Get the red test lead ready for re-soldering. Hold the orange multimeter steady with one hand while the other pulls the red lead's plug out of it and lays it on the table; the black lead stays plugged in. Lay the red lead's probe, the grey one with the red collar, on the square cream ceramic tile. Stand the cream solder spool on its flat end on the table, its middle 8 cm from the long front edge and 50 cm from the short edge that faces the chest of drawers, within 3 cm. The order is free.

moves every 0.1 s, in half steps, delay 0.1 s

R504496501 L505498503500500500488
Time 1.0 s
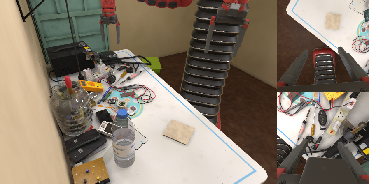C537 R466602508500600500405500530080e511540528 L577570402500600500405500530080e611501437

R510494475496492501500 L503508487489502505500
R519488434490482500500 L497520464474506511500
R529484392482470500497 L492534444461510516489e547560513
R535478368477464499500 L490538435454512522500e553562522
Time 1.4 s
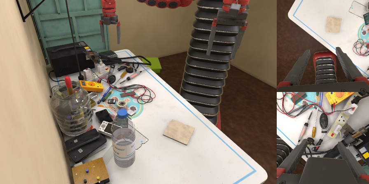C537 R468602502500600497403501525077e511540527 L576572398498600493405500532061e613504437

R538478361477462499500 L489538431450512523488
R538478361477462499500 L486534429447512526500
R535482376479466499500 L487530439452510522489
R528484404484472500500 L490520453461510518500
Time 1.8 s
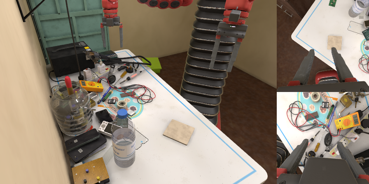C537 R474598477503599484400503501077e511539516 L573579385483592463408499539034e624515443

R522486431485480499500e501502469 L486514468470510514500e523546517
R516488447490484500500 L491510473476508512500e512570524
R517490451490486500500 L492508477478506512500e498592533
R516490447490486500496e506494459 L501512471478504512488e493596537
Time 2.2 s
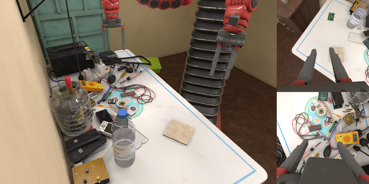C537 R477597466505597478401503490077e511540511 L571581380476585452410499543034e626520445

R524486422485480499500e512484441 L498520459470506514500e488602542
R531482393482472500496e517476419 L498528449463506515500e488606544
R538480371480464501500 L498522457466506513500e490584535
R537478369480464501500
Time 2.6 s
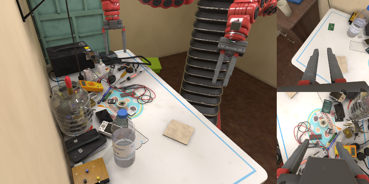C537 R480595453509595471403503478072e513538503 L570585374468574441411499546022e625536451

R527484409486474501500
R515486451490486502500 L502498501
hold
hold
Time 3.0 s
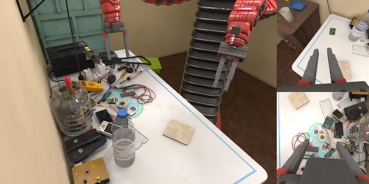C537 R484593438514593466407500463072e514534492 L570586371466570437412500547022e624543455

R502496501
L502498501
R502500501 L502500501
R502508501e499508494 L502508501e502510493
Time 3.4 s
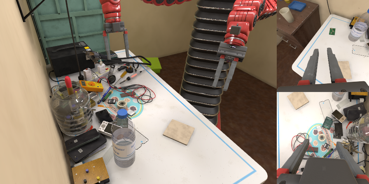C537 R484593438513593465407500464072e514535492 L570586372466569436412500547022e624543455

R502520501e499522494 L503522503e502524493
R502536501e499538494 L503536503e502540493
R502550501e499550494 L502550501e500552494
R502562501e499558496 L502562501e500560494
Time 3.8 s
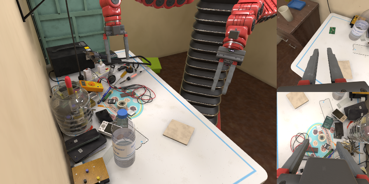C537 R484599438513593465407500464072e514540492 L570592372466570436412500547022e624548455

R502560501e501556496 L502560501e501558496
R503554503e501554496 L504556501e501556496
R503550503e499552496 L504550501e501554496
R503546503e499550496 L505548503e500552494
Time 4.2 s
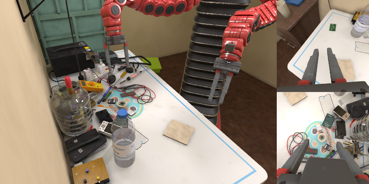C537 R484608438513593465407500464072e514547492 L570601372466569436412500547022e624555455

R504550501e499550494 L503550503e501552496
R502544501e500546494 L503544503e501548496
R502550501e501550496 L502550501e500552494
R503546503e499550496 L502548501e500550494
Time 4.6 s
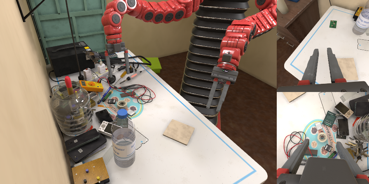C537 R484617438513593465407500464072e514558492 L570610372466569436412500547022e624566455

R503546503e499548496 L502548501e502550493
R502546501e499548496 L503548503e501550496
R502544501e500546494 L503544503e501548496
R504548501e500550494 L502548501e501550496
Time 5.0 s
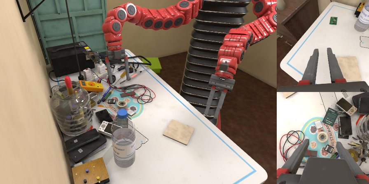C537 R484624438513593465407500464072e514564492 L570618372466569436412500547022e624572455

R502546501e501548496 L502546501e500550494
R504548501e499550496 L502550501e500552494
R502544501e499546496 L502544501e501548496
R502536501e499542496 L502536501e500542494
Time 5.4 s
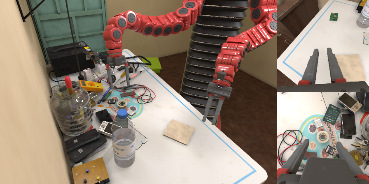C537 R484634438513593465407500464072e514574492 L570627372466569436412500547022e624583455

R502522501e499530494 L503522503e502530493
Le502516493
R502500501
hold
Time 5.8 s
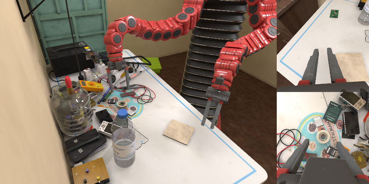C537 R484637438513593465407500464072e514578492 L570630372466570437412500547022e624587455

hold
hold
R505528495
R507558486
R510582481500500498500
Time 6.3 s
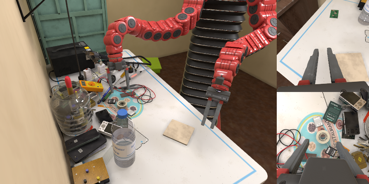C537 R484641437513593465407500464072e514580491 L570630372466569436412500547022e624587455

R510582481
R510568481
R509552485
R506532490
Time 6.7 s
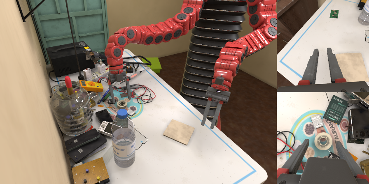C537 R485652434515593465407501463072e514584489 L570630372466569436412500547022e624587455

R504516493
hold
R504502499
hold
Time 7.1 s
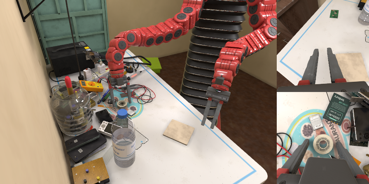C537 R486656432514593465407501464072e515586487 L570630372466569436412500547022e624587455

R502498501500500500460
R502496501500500500460
R502496501500500500460
R502498501500500502460
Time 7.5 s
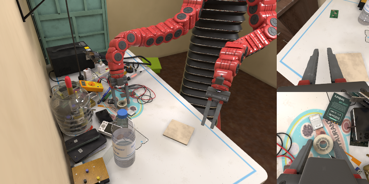C537 R486656433514593465407501464051e515586487 L570630372466569436412500547022e624587455

R502498501500500500490
R502498501500500500490
R502498501500500500490
hold
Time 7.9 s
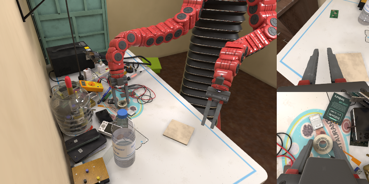C537 R486656433514593465407501464051e515586487 L570630372466569436412500547022e624587455

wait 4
R502466501
R509436502
R532420504498502500500
R566430510
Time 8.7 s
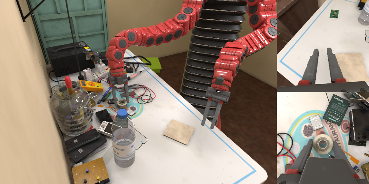C537 R486652432513593465407500464051e516585488 L570630372466570436412500547022e624587455

R600456514
R621476515
R634492518e531534560
R639498519e531522558
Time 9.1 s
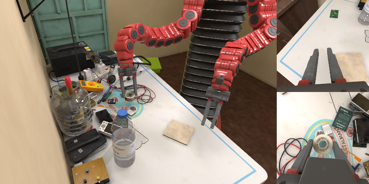C537 R501643434511593464406498465051e521592500 L570630372466570436412500547022e624587455

R641500519e529516550
R639500521501498496500e527516541 L502498501e501504496
R641500521e526518531 Le501504498
R639496521
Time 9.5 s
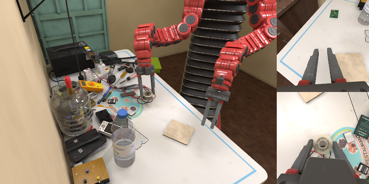C537 R523644437512593464406498465051e526594509 L570631372466570437412500547022e624587455

R637498521
R633504521
R605522515
R573544513
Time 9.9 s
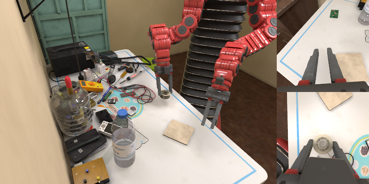C537 R543643440512593464407499465051e531596511 L570630372466569436412500547022e624587455

R539560509
R517560504
R507546502
R503528503500500500521
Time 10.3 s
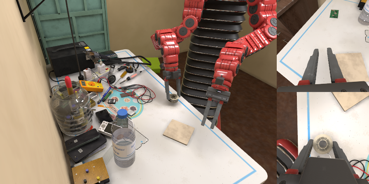C537 R552652441514593465407500464051e535602512 L570630372466569436412500547022e624587455

hold
hold
hold
hold
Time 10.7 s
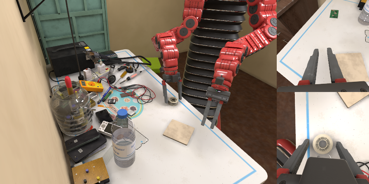C537 R552656441514593465407501464072e536604513 L570630372466569436412500547022e624587455

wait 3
R502496501
hold
hold
R498452509
R492408518e469442501 L496496507
R474380529499508502500e456422513 L468496531500506500500e470512522
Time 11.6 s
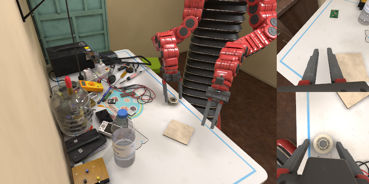C537 R552650442514592465407500464072e534601513 L570630372466569436412500547022e624587455

R456388538499518502503e453424526 L434496560500514500500e445524545
R432408542495532503500e454440540 L407498583500520500500e427532562
R415424546494540501500e457450552 L399500593500522500500e425534564
R405432548494546501500 L396500596500522500500e431528561
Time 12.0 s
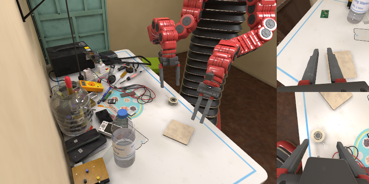C537 R544635447508592461403498475075e529591517 L560630380461570440416500554022e618589460

R403434549493546504500 L398498595498522500500e441518554
R401434549493548504500 L398496595498522500500e453508551
R401436551493548504503 L401500601500522500500e454508548
R401436551493548504500 L406498602500522500500
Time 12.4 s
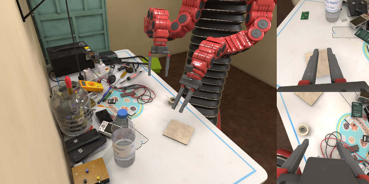C537 R526623456493590457400495505078e521581529 L541630398453569445424500565022e606593472

R401436551493548504500 L411498605500522500500
R401440551493548504500 L413496606500522500500
R401440551493548504500 L418496609500522500500
R400442554493548506500 L421496612500522500500
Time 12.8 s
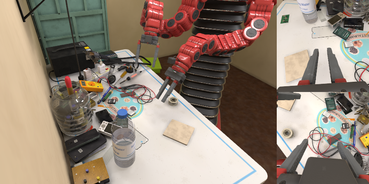C537 R509612464480588456405494532078e517574538 L526630415447569452433500574022e599593480

R400446554493548506500 L425498613500522500500e467504551
R402450553491548506500 L426498617500522500500e466506554
R404452553491548506500e489480521 L428498617500522500500
R406454552491548506500 L431500618500522500500
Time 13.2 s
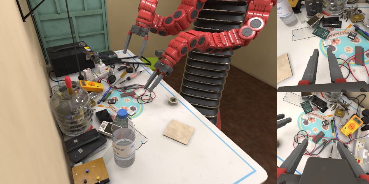C537 R492604473466585460418494557078e515569544 L513630434441570459443500582022e594593489

R408458552493548506500 L432506618500522502500
R406460552491548506500e491490504 L435514619500522502500
R406462554491548506500e489494499 L439522618500522502500
R404462555491548506500e493494496 L443530617500522502500
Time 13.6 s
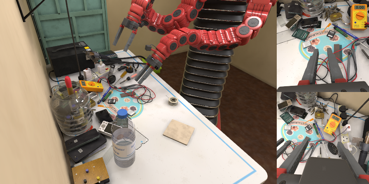C537 R477598482454582467437495577078e513567546 L502633454436570467453500589022e591593497

R404462555493548506500 L445540617500520500500
R402464553496548507500 L444546615498520500500
R404462555494548508500 L450546607500518502500
R404460555494548508500 L468536580500514502500
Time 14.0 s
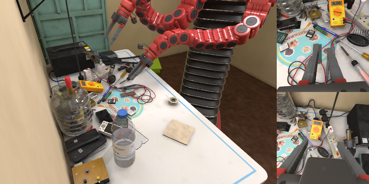C537 R462593490445580476457497590078e513565545 L493639470434569473462501593022e588594500

R411462555492546508500
R439474538495534505500
R468486522
R492494508
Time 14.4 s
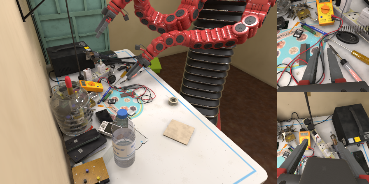C537 R448588497439578487479501598078e512564540 L490643478432569476467500594022e586595503

hold
hold
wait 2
R504498501 L502496501
L503494503
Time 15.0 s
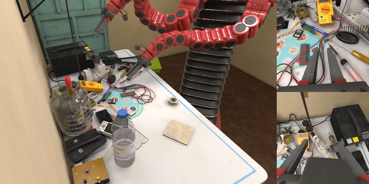C537 R448588498438578488481500598078e512564538 L490643478432569476467500594022e586595503

hold
R504496501
hold
hold
L489522497
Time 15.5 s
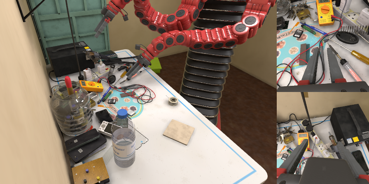C537 R448588498438578488481500598078e512564539 L490642478432569476467500594022e586595503

L476546494
L469562491
L471558493
L482546494
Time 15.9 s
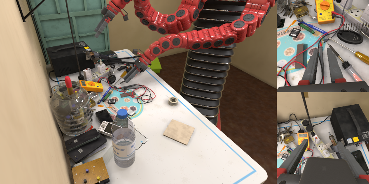C537 R448588498438578488481500598078e512564539 L486650477432569476467500594022e583595500

L489536497
L496524499
L500516500502498500500
hold
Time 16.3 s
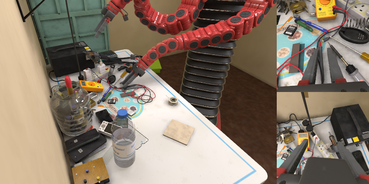C537 R448588498438578488481500598078e512564539 L484656476432569476467500594022e578594498

L502502501500500500500
hold
hold
hold
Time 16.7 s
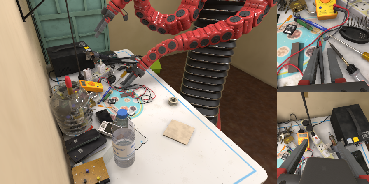C537 R448588498438578488481500598078e512564539 L484657476432569476466500594022e578594498

L502498501500500500478
hold
hold
hold
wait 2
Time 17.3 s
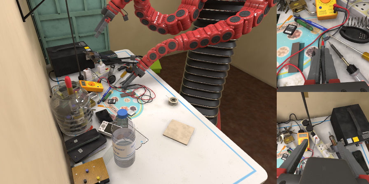C537 R448588498438578488481500598078e512564539 L484657476432569476466500594008e578594498

hold
hold
L509494512
L515490521
L522486530
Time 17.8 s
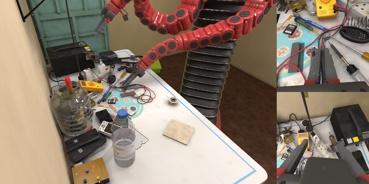C537 R448588498438578488481500598078e512564539 L484657476432569476466500594008e578594498

L525482533
L523476535
L524470537
L517454529
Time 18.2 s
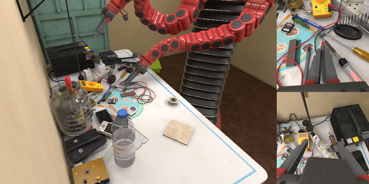C537 R448588498438578488481500598078e512564539 L487655482432570476467499594008e583599503

L516448523
L509452510
hold
hold
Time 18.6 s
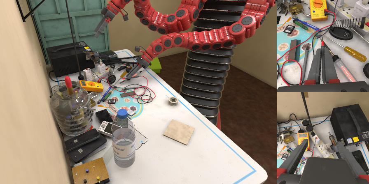C537 R448588498438578488481500598078e512564538 L490647486432569476466500594008e586599510

hold
L502496501
hold
L514494482500494500500
L534488446500486500500
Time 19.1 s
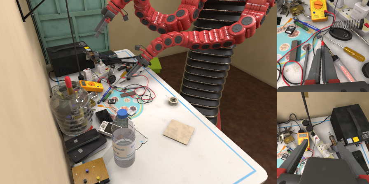C537 R448588498438578488481500598078e512564538 L490647486432569476466500594008e586599510

L554482412500478500500
L566480393500474500500
L570480386498472500500
L571484388498470499500
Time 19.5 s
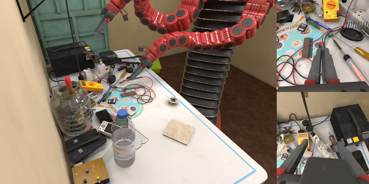C537 R448588498438578488481500598078e512564538 L498644472435570469456499590008e590601509

L569480386498470499500
L569482386498470499500
L570484386500472500500
L571488388500472500500
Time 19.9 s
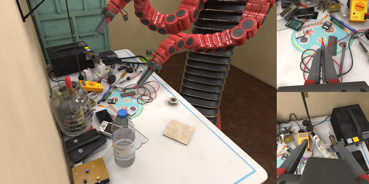C537 R448588498438578488481500598078e512564538 L508642456440569460443499583008e592602506

R504512493500498500500 L570490386500472500500
R504540476500496500500e494544483 L570494386500470498500
R504568460500492500500e493570473 L571500388500470498500
R506584449500490500500e500582467 L571504389500472500500e508502459
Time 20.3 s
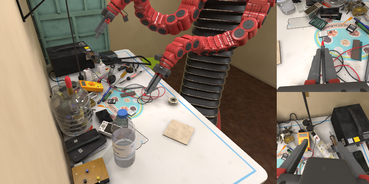C537 R448592496438578488480499598078e511569537 L520640434449569450430499571008e595603497

R505586445498490500500 L571508389500472500500
R507590447500490500500 L572510391500472500500
R505588445498490500500 L571512389500472500500
R505588445499488502500 L571514389500472500500
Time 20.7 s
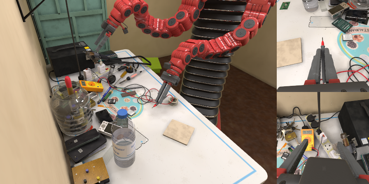C537 R448605488439578485475500597078e512578533 L530642418456570443420499560008e597605489

R505588445499490502500 L571514389498472500500
R505588447499490502500 L571512389498472500500
R505588447500490502500 L568520399500474500500
R505588447500488502500 L560528411500478500500
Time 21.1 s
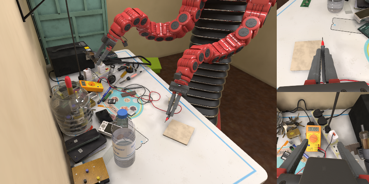C537 R449622477440578480469500595078e516591527 L543645397468569436411500545008e601604474

R503570456 L545536433500484502500
R504542474 L528546462
L513544486
R502500500498498500500 L504534501
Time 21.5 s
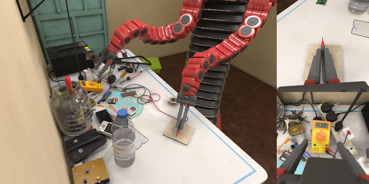C537 R449633471441578478465499594078e519596523 L550652386474570433407500536008e604605467

L501518504500500500514
hold
R502498500500500500500
hold
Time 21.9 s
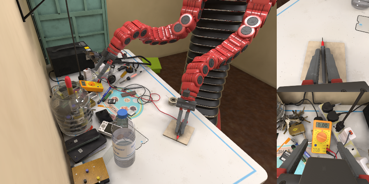C537 R449634471441578477464500593078e518596523 L550656386474570433407500536022e604606467

hold
hold
L504476509500500500515
L509440520
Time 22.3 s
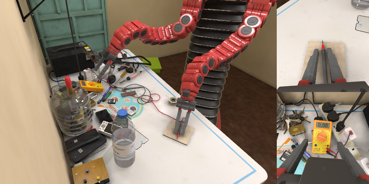C537 R449634470441578477464500593078e518596523 L550656386474570433407500536022e604606467

L515406533498500500516
L518388539
L515402533500500500500
L511440520
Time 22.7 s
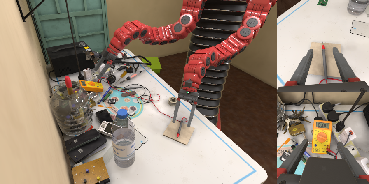C537 R449634470441578478464500593078e518596523 L552644390473569433407499537052e603605473

L504474509
hold
hold
L502496501
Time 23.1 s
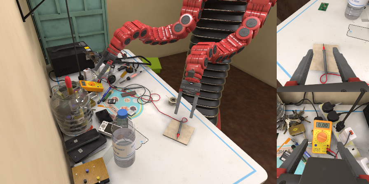C537 R449634470441578478464500593078e518596523 L553636393474570433407499536052e602602475

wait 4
R500496502
hold
hold
hold
R488526493498500500500 L483488515487512489500
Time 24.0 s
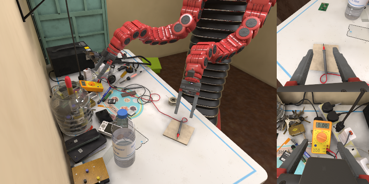C537 R449634471441578477464500593078e518596523 L553636393474570433407500536052e602602475

R471552484496498499500 L466480529474524478500
R460572481 L449474542465536466500
R458566480496498501500 L445474545462538462500
R461554483 L445472545462540462500
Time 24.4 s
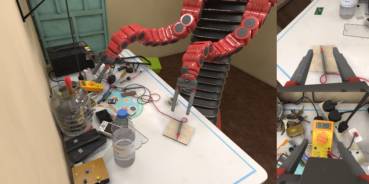C537 R445641469442578476463502593078e518599520 L548634396473565429412513545052e600604480

R467544483 L445470545460540465500
R477530489 L445468545460540465500
R486516493499500502460e503504481 L447472544463536466500e485508547
R493504498499500502460 L463478532473526476500
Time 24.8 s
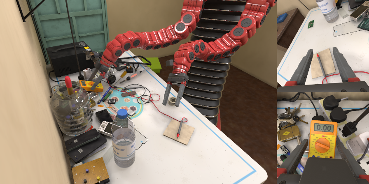C537 R438651466442578475463502593078e518602512 L538630404468554422433545559052e596607490

R500498498499500502460 L480486519484514487500
R502498500500500502490
R502498500500500502490
R500498500498500500490
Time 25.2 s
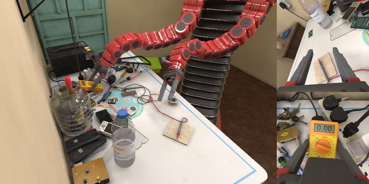C537 R438651466442577475463502593070e518602512 L534628408466549420442556559052e595607492

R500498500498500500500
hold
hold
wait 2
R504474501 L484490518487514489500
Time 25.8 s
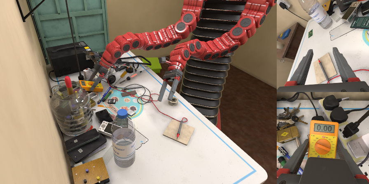C537 R438651465442577475463502593070e518602512 L534628408466549420442556559052e595607492

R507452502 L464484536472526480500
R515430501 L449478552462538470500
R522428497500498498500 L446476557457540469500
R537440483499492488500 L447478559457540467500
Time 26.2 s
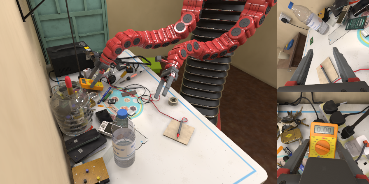C537 R439644465441577475463502593071e518600514 L528625413459542419458570557052e595609496

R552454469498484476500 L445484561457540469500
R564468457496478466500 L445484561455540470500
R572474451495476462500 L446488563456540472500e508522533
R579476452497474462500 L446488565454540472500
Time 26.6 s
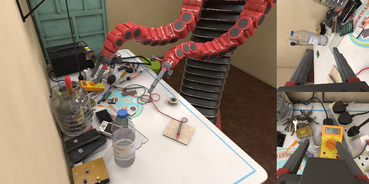C537 R447637460454583469456509589071e515595514 L519623423447531421485588544052e596613502

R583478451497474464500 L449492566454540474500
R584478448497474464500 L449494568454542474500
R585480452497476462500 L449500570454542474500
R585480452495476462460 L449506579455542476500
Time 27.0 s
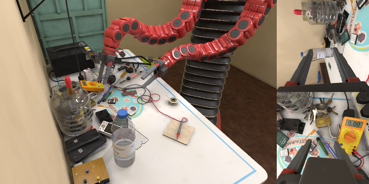C537 R460635452476590463447520582060e512589510 L509622434434520428507598521052e598616507

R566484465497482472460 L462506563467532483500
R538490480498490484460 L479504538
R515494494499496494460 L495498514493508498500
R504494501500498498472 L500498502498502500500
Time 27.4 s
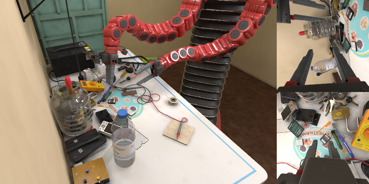C537 R470633446493591460443530577021e510585505 L503623443424515436519598501052e599619509

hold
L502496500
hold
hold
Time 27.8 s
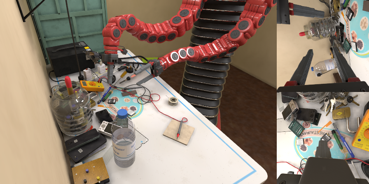C537 R470633447494591459443530576000e510585505 L503624443424515437519598501052e600619509

hold
R481494523501508514532
R460490547503516528540
R444490565504522540540
R444494572504524542540
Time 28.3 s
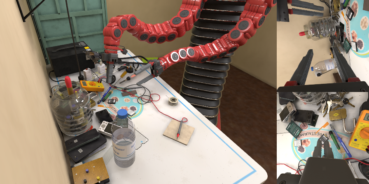C537 R467632449487591460444526579014e511586508 L503624443424515437519598501052e600619509

R441500570505524544540
R439510571505524544538
R440518573505524544500
R443522570504522542500
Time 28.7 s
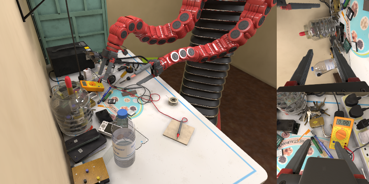C537 R455633462457584468452509587078e516594521 L503624443424515437519598501052e600619509

R463514550501514531500
R480506528500508518500
hold
hold
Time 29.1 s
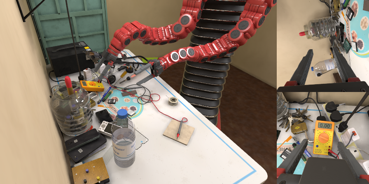C537 R449635470441576473459500591080e519599526 L503623443424515437519598501052e600619509

hold
hold
R486524495500500498500
R470550489501500496500
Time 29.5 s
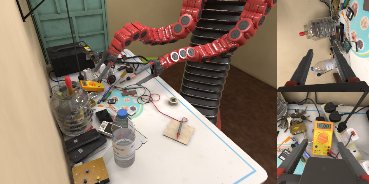C537 R449636470441576473459500591080e519599526 L503624443424515437519598501052e600619509

R461566483
R463560482
R466550486
R470542487
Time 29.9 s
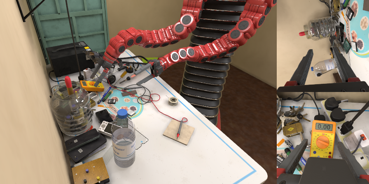C537 R442646468443578474459501591080e518601519 L503624443424515437519598501052e600619509

R479530491
R490518492
hold
hold
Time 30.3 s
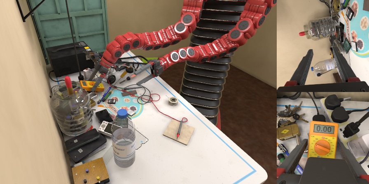C537 R438652466443577474459501591080e518603514 L503624443424515437519598501052e600619509

hold
R500496502500500500460
R500496502500500500460
R500496502500500500460
R502496501500500500460
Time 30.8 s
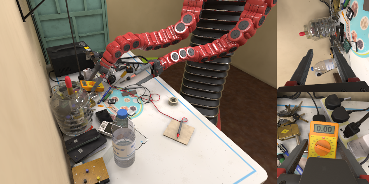C537 R438652466442577474459501591073e518603513 L503624443424515437519598501052e600619509

R502496501500500500490
R502496501500500500490
R502496500500500500490
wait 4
R505470503 L488502526488510495500
R511446503 L472508552477522489500
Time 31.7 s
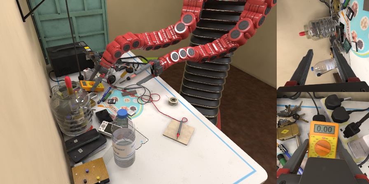C537 R438651466443578474459501591070e518603513 L503624443424515437519598500052e600619509

R520426499499498496500 L461516576469530485500
R532428488498494490500 L461520582472530486500
R549442471497488478500 L474520560481522490500
R565456453494482468500 L486512534
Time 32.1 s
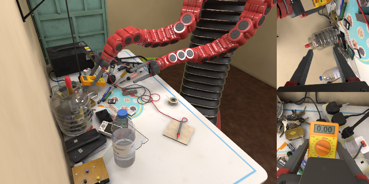C537 R442641465445579472458502591070e517599515 L497626454416512446525595483052e600621511

R579468443495478462500 L497502511496506499500
R588470439494474458500
R592474440494474458500
R596474439494474458500
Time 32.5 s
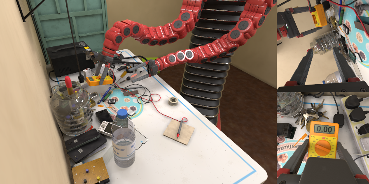C537 R454637456466587465449514585070e514592512 L496628457415512449525594479052e600622511

R599478440496474458500
R593480442494476460500
R570484460497482470500
R538488478
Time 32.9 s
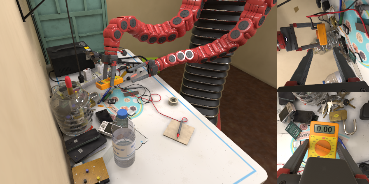C537 R469634446492591459442529576070e511586506 L496628457415512449525594479052e600622511

R515490494499496494500
R504494501
hold
hold
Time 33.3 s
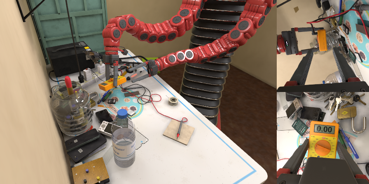C537 R472633444498591458441533574070e510584504 L496628457415512449525594479052e600622511

hold
hold
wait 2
L484502492
L464506480500502500500
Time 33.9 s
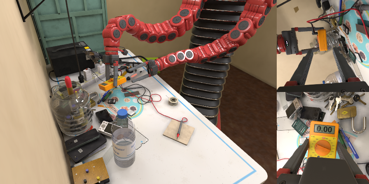C537 R472633444498591458442533574070e510584504 L496628457415512449525594479052e600622510

L449508469
L449508467
L456504472
L463502476
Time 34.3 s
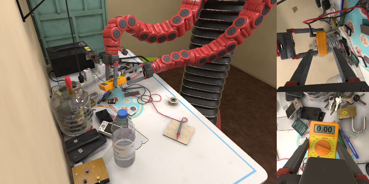C537 R472633444497591458442533574070e510585504 L488629453414511450525594478052e595620503

L475500483
L485504491
hold
hold
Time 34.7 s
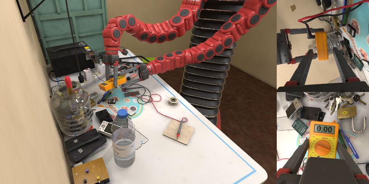C537 R472633444498591458442533574070e510585504 L483630449414511450525594478052e589616500

hold
L504498501500500500460
L504496501500500500460
L504496501500500500460
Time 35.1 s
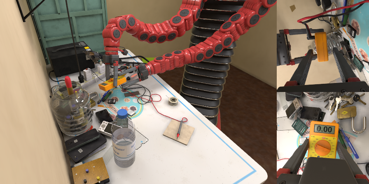C537 R472633444498591458442533574070e510584504 L483630449414511450525594479041e589615500

L504496501500500500467
hold
hold
hold
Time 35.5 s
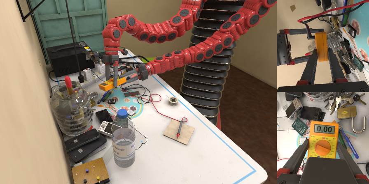C537 R472633444498591458442533574070e510585504 L483630449414511450525594479026e589615499

hold
R502496501500500500510
R502496501500500500508
hold
R502496501
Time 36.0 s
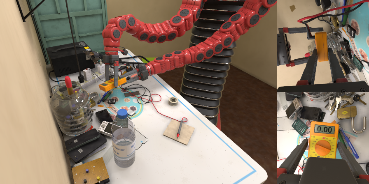C537 R472633444498591458442533574078e510584504 L483630449414512450525594479025e589615499

R502480510
R504450524
R505430536500492500491
R506432540504480499500
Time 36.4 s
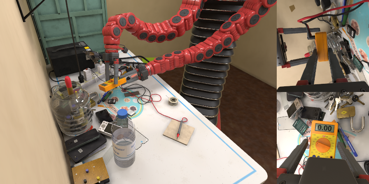C537 R472629446498591458442533574071e510583505 L483630449414512450525594479025e588615499

R505448536508462498486e483436488
R504468532511450495500e490418459
R509480527511442495485e499404436
R514492530513438495500e492408436
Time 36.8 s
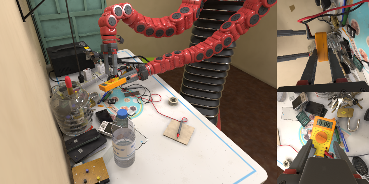C537 R472621452507592462428531562049e507574505 L483630449414512450525594479025e589615499

R517498529513436495483e478420444
R515504529514434497500e469428456
R511502528512444497500e468436469
R507500519508462500500e478458479 L505494503
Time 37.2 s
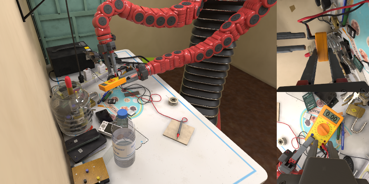C537 R474622456522594473411531534025e504561496 L483630449414512450525594479025e588615499

Re487480491
L505494503
R503496503
hold
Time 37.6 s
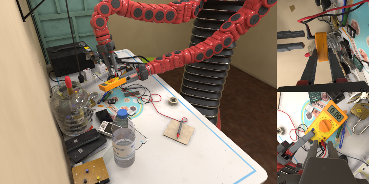C537 R474622458525594479408530524025e501555494 L483630449414512450525594479025e588615500

hold
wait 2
R502496501 L505492503
R504500501
R506508500e502496493
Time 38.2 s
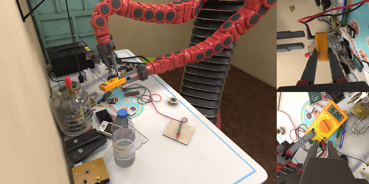C537 R474622458525594479408530525025e502556494 L483630449414512450525594479025e588615499

R510516500500502500500e506498492
R514520499e512496489
R514522497e510496489
R514524497e508496490
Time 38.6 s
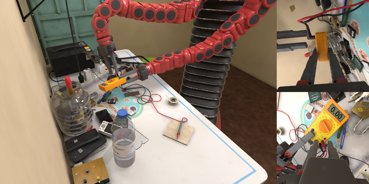C537 R475625457525594479408530525025e503555493 L483630449414512450525594479025e588615499

R512522497e502492491
R507514496e500484492
R506506499e495484497
R504500501
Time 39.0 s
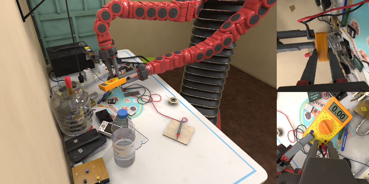C537 R477629457525594479408530525025e504553491 L482630449414512450525594479025e588615500

hold
hold
hold
hold
hold
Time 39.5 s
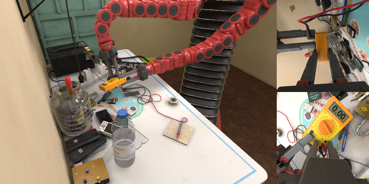C537 R477629457525594479408530525025e504552491 L483630449414512450525594479025e588615499

R505498503
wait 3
R503496503500500500476
hold
hold
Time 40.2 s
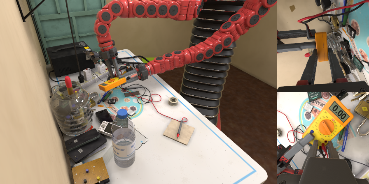C537 R477630457525594479408530525019e504553491 L483630449414512450525594479025e588615500

R504496501
hold
L504494501500498500500
L504494501
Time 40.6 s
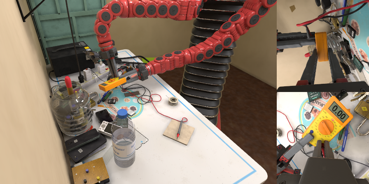C537 R477630457525594479408530525008e504553491 L483630449414512450525594479025e589615499

hold
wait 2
R503488503
R500478506
R498470509
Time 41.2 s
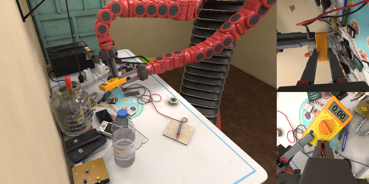C537 R477629457525595479408530525007e504553491 L483630449414512450525594479025e588615500

R496464509
R493454512
R491450513
R494462510
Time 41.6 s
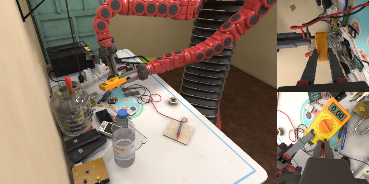C537 R476625458525594479408530525007e503550492 L483630449414512450525594479025e589615500

hold
R502490501
hold
hold
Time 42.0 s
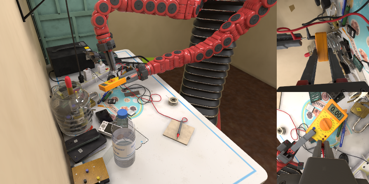C537 R475621459525594479408530525007e502548493 L483630449414512450526594479025e588615500

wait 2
R502496501
Re494516501
Re495528503
Re497534503
Re495532505
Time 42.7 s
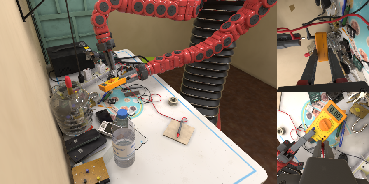C537 R474620459525595479408530525007e502550493 L483630449414512450526594479025e588615500

R502502508499494502500
R489508523495482514500e508524508
R479518540494468524500e523520511
R473530550491460531500e532524513
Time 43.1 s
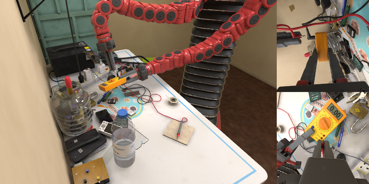C537 R472622461521595478405525517007e504556495 L483630449414512450526594479025e588615500

R473542550492458533500e528550522
R472554546492458535500e527574534
R472566544493456537500e527586541
R471570540493456537500e527586551
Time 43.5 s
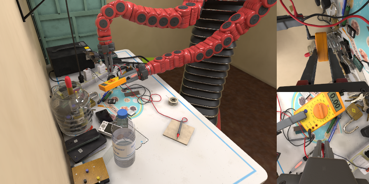C537 R468629468510597478401509496007e507562498 L483630449414512450526594479025e588615500

R475572539492456535500e523586560
R475568533492458535500e518590574
R480562526492460533500e509592584
R489560515493464531500e507590585
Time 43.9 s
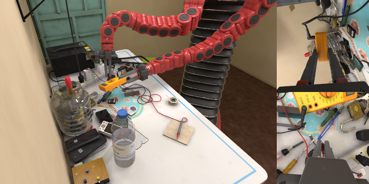C537 R463641474497597475405489471007e511576508 L483630449414512450526594479025e588615500

R494556508492468527500e504584581
R500554502491470523500e501578570
R504546499492474518500e499568554
R503532497e500550535
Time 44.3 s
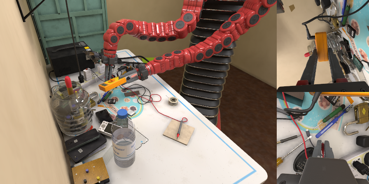C537 R462651476488595470415474454007e512590521 L483630449414512450526594479025e588615500

R504520499495492505513
hold
hold
hold
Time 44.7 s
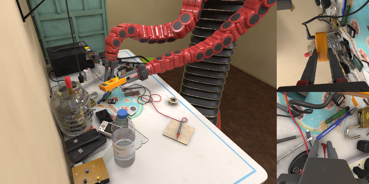C537 R462654475486594468419470450020e512596526 L483630449414512450526594479025e588614500

hold
hold
hold
hold
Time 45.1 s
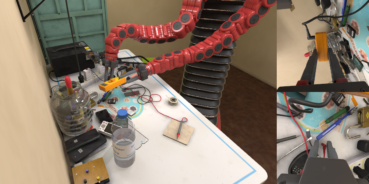C537 R462654475486593467419470450020e512596526 L483630449414512450526594479025e588614500

hold
hold
hold
R502496500
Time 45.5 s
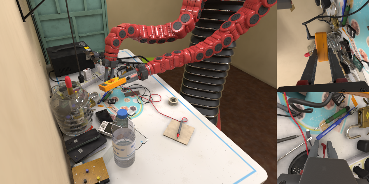C537 R462654475486593467419470450020e512596526 L483630449414512450526594479025e588614500

hold
hold
hold
R503458503499508496500
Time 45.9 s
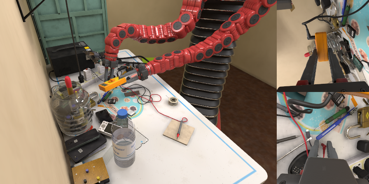C537 R462654475486593467419470450020e512596526 L483630449414512450526594479025e588614500

R503420505498518492500
R504392507494536485500e478444503
R505392505492550477503e476442496
R507400504490560469500
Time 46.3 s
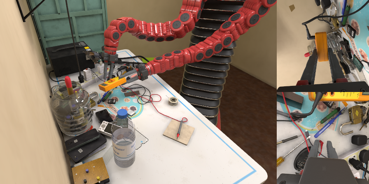C537 R462641476487594467410475465020e510589527 L483630449414512450526594479025e588615500

R507406504490566467517e476442487
R507412502490566467500e478444487
R507422502490566467514
R508434492490566467500
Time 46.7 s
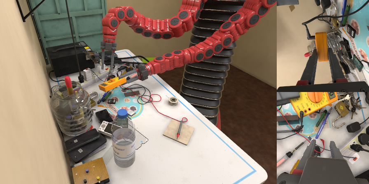C537 R463627476491594466400491502051e507579526 L483630449414512450526594479025e588615500

R513448476490566467510
R523468451492566467500e501478454
R529484427490566467510e504492443
R535498409490566467500
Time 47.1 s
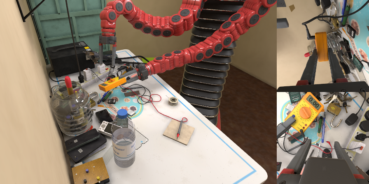C537 R465620471495593464407508535068e507574522 L483630449414512450526594479025e588615500

R534506405490566469509
R537508402490564469500
R535506407491562471500
R524500432493544481500
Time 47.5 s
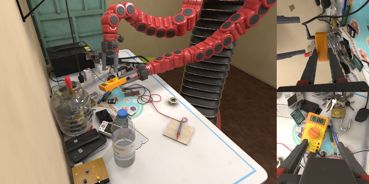C537 R470622455498592460429527565080e510574511 L483630449414512450526594479025e588615500

hold
R504496491500508498500
hold
hold
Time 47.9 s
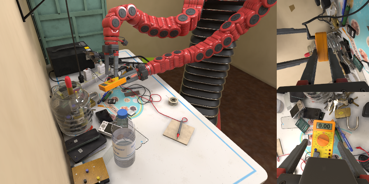C537 R472622449498591459442532575080e513573504 L483630449414512450526594479025e588615500

hold
hold
hold
hold
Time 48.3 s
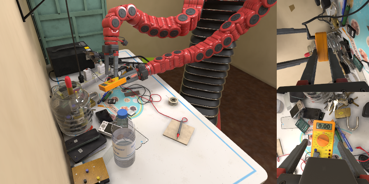C537 R472622449498591459442532575080e513573504 L483630449414512450526594479025e588615500

hold
hold
hold
hold
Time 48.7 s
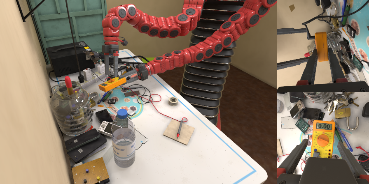C537 R472622449498591459442532575080e513573504 L483630449414512450526594479025e588615500

hold
hold
hold
hold
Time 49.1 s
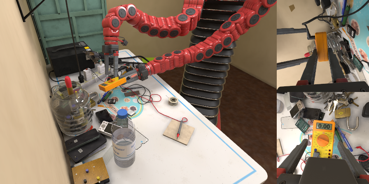C537 R472622449498591459442532575080e513573504 L483630449414512450526594479025e588615500

hold
hold
hold
hold
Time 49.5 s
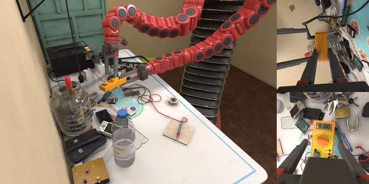C537 R472622449498591459442532575080e513573504 L483630449414512450526594479025e588615500

hold
hold
hold
hold
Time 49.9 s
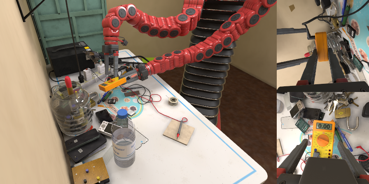C537 R472622449498591459442532575080e513573504 L483630449414512450526594479025e588615500

hold
R503512495
R503528489
R502542483498500499500
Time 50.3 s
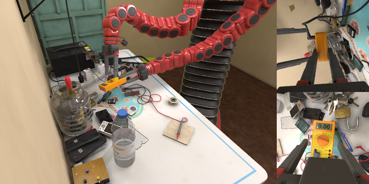C537 R472624448498591459442532575080e513574503 L483630449414512450526594479025e588615500

R501544479
R503542479498500499500
R504538483500500498500
R503528489
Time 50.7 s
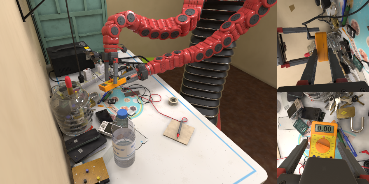C537 R472632445499591458442533574080e513578501 L483630449414512450526594479025e588615500

R502516493
hold
R502498500
R504496501500500500460
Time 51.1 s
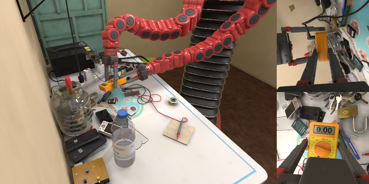C537 R472635444499591458442534574080e513579500 L483630449414512450526594479025e588615500

R504496501500500500460
R502496501500500500460
R502496501500500500490
R502496501500500500490
R502496501500500500490
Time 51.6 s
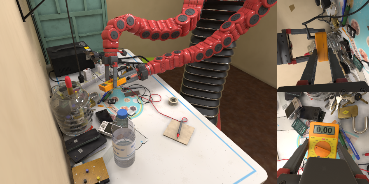C537 R472634443500591459442534574070e513579499 L483630449414512450526594479025e588615500

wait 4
L505494503500500502527
hold
hold
hold
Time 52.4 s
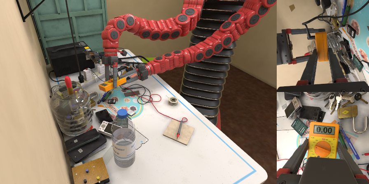C537 R472634443500591459442533574070e513579499 L483630449414512450525594479025e588615500

hold
hold
hold
hold
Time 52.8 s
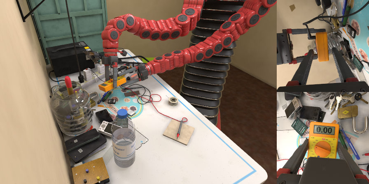C537 R472635443500591459442534574070e513579499 L483630449414512450525595479052e588615500

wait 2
L514494507
L529492517
L546492528
L560484524498500500500
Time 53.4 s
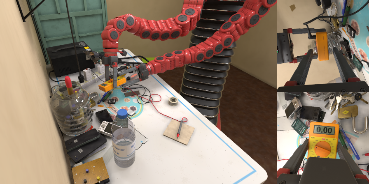C537 R472635443500591459442534574070e513579499 L484630450414512450525595479052e590616500

L573472504498496500500e554528534
R490498509500504506500 L580454472499490502500e545508530
R459506527501514520500 L579440437499486502500e533490517
R425512547504522534500 L566438426499486504500e519486495
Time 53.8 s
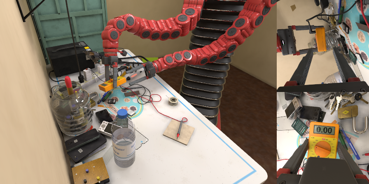C537 R471635443499591459442533574070e513579499 L494628452415513448527594480052e599622506

R404516563505528544500e508550548 L542458446499490502500e510490489
R400518568505530546500e509556551
R398518571505532546500e513558550
R402518570506532548500e514562540
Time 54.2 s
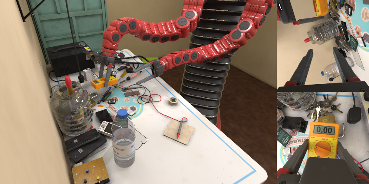C537 R455638453471589464449517584070e515588508 L502621442419512443527595481052e601620506

R408522568505532546500
R424526558504528542500
R446534540501518529500
R469544524
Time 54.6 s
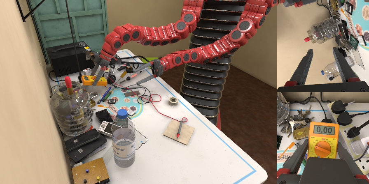C537 R442641462447581473460505591070e517595512 L502621442419512443527595481052e601620506

R485546508 L502496500
R492542502
R498534500 L504496499
R500518500
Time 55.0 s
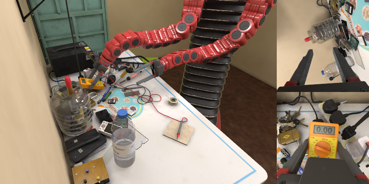C537 R437649465442577475463503593070e518600511 L502621442419512443527595481052e601620505

hold
hold
hold
R502498501500500500510
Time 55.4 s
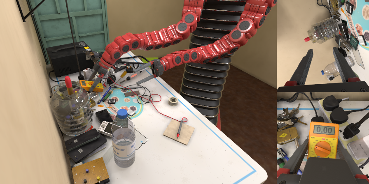C537 R437652465441577475463502593070e518601511 L502621442419511443527595481052e601620505

R502498501500500500508
hold
hold
R502494501
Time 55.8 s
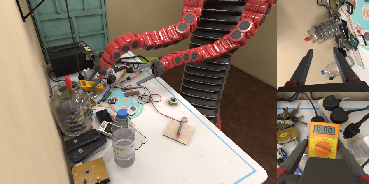C537 R437652465441577475463502593078e518601510 L502621442419511443527595481052e601620505

R516474508
R533446517
R548416521
R553398524e493470555 Le500500498
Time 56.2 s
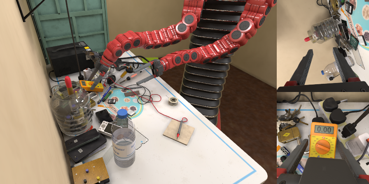C537 R440647466441577475463502593078e519601513 L502621442419511443527595481052e601620505

R546380519e488456542 Le499500496
R542376518
R528402514
R517442510
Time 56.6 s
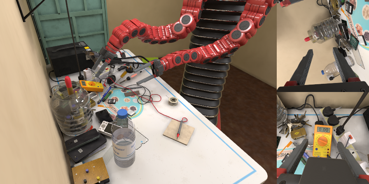C537 R447628469440576475463502593078e518595522 L502621442419511443527595481052e601620505

hold
R502492501
hold
hold
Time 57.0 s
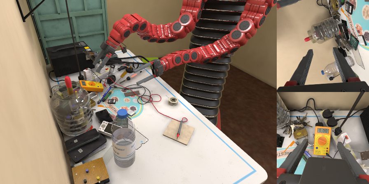C537 R448624470441577475463502593078e516591524 L502621442419512443527595481052e601620505

hold
hold
hold
hold
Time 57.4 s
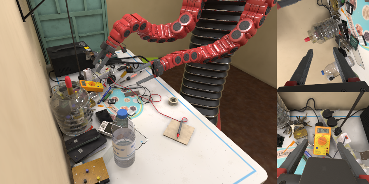C537 R448624470441577475463502593078e516591524 L502621442419511443527595481052e601620505

hold
hold
hold
hold
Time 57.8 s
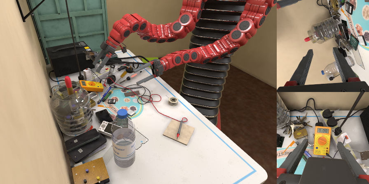C537 R448624470441577475463502593078e516591524 L502621442419511443527595481052e601620505

done
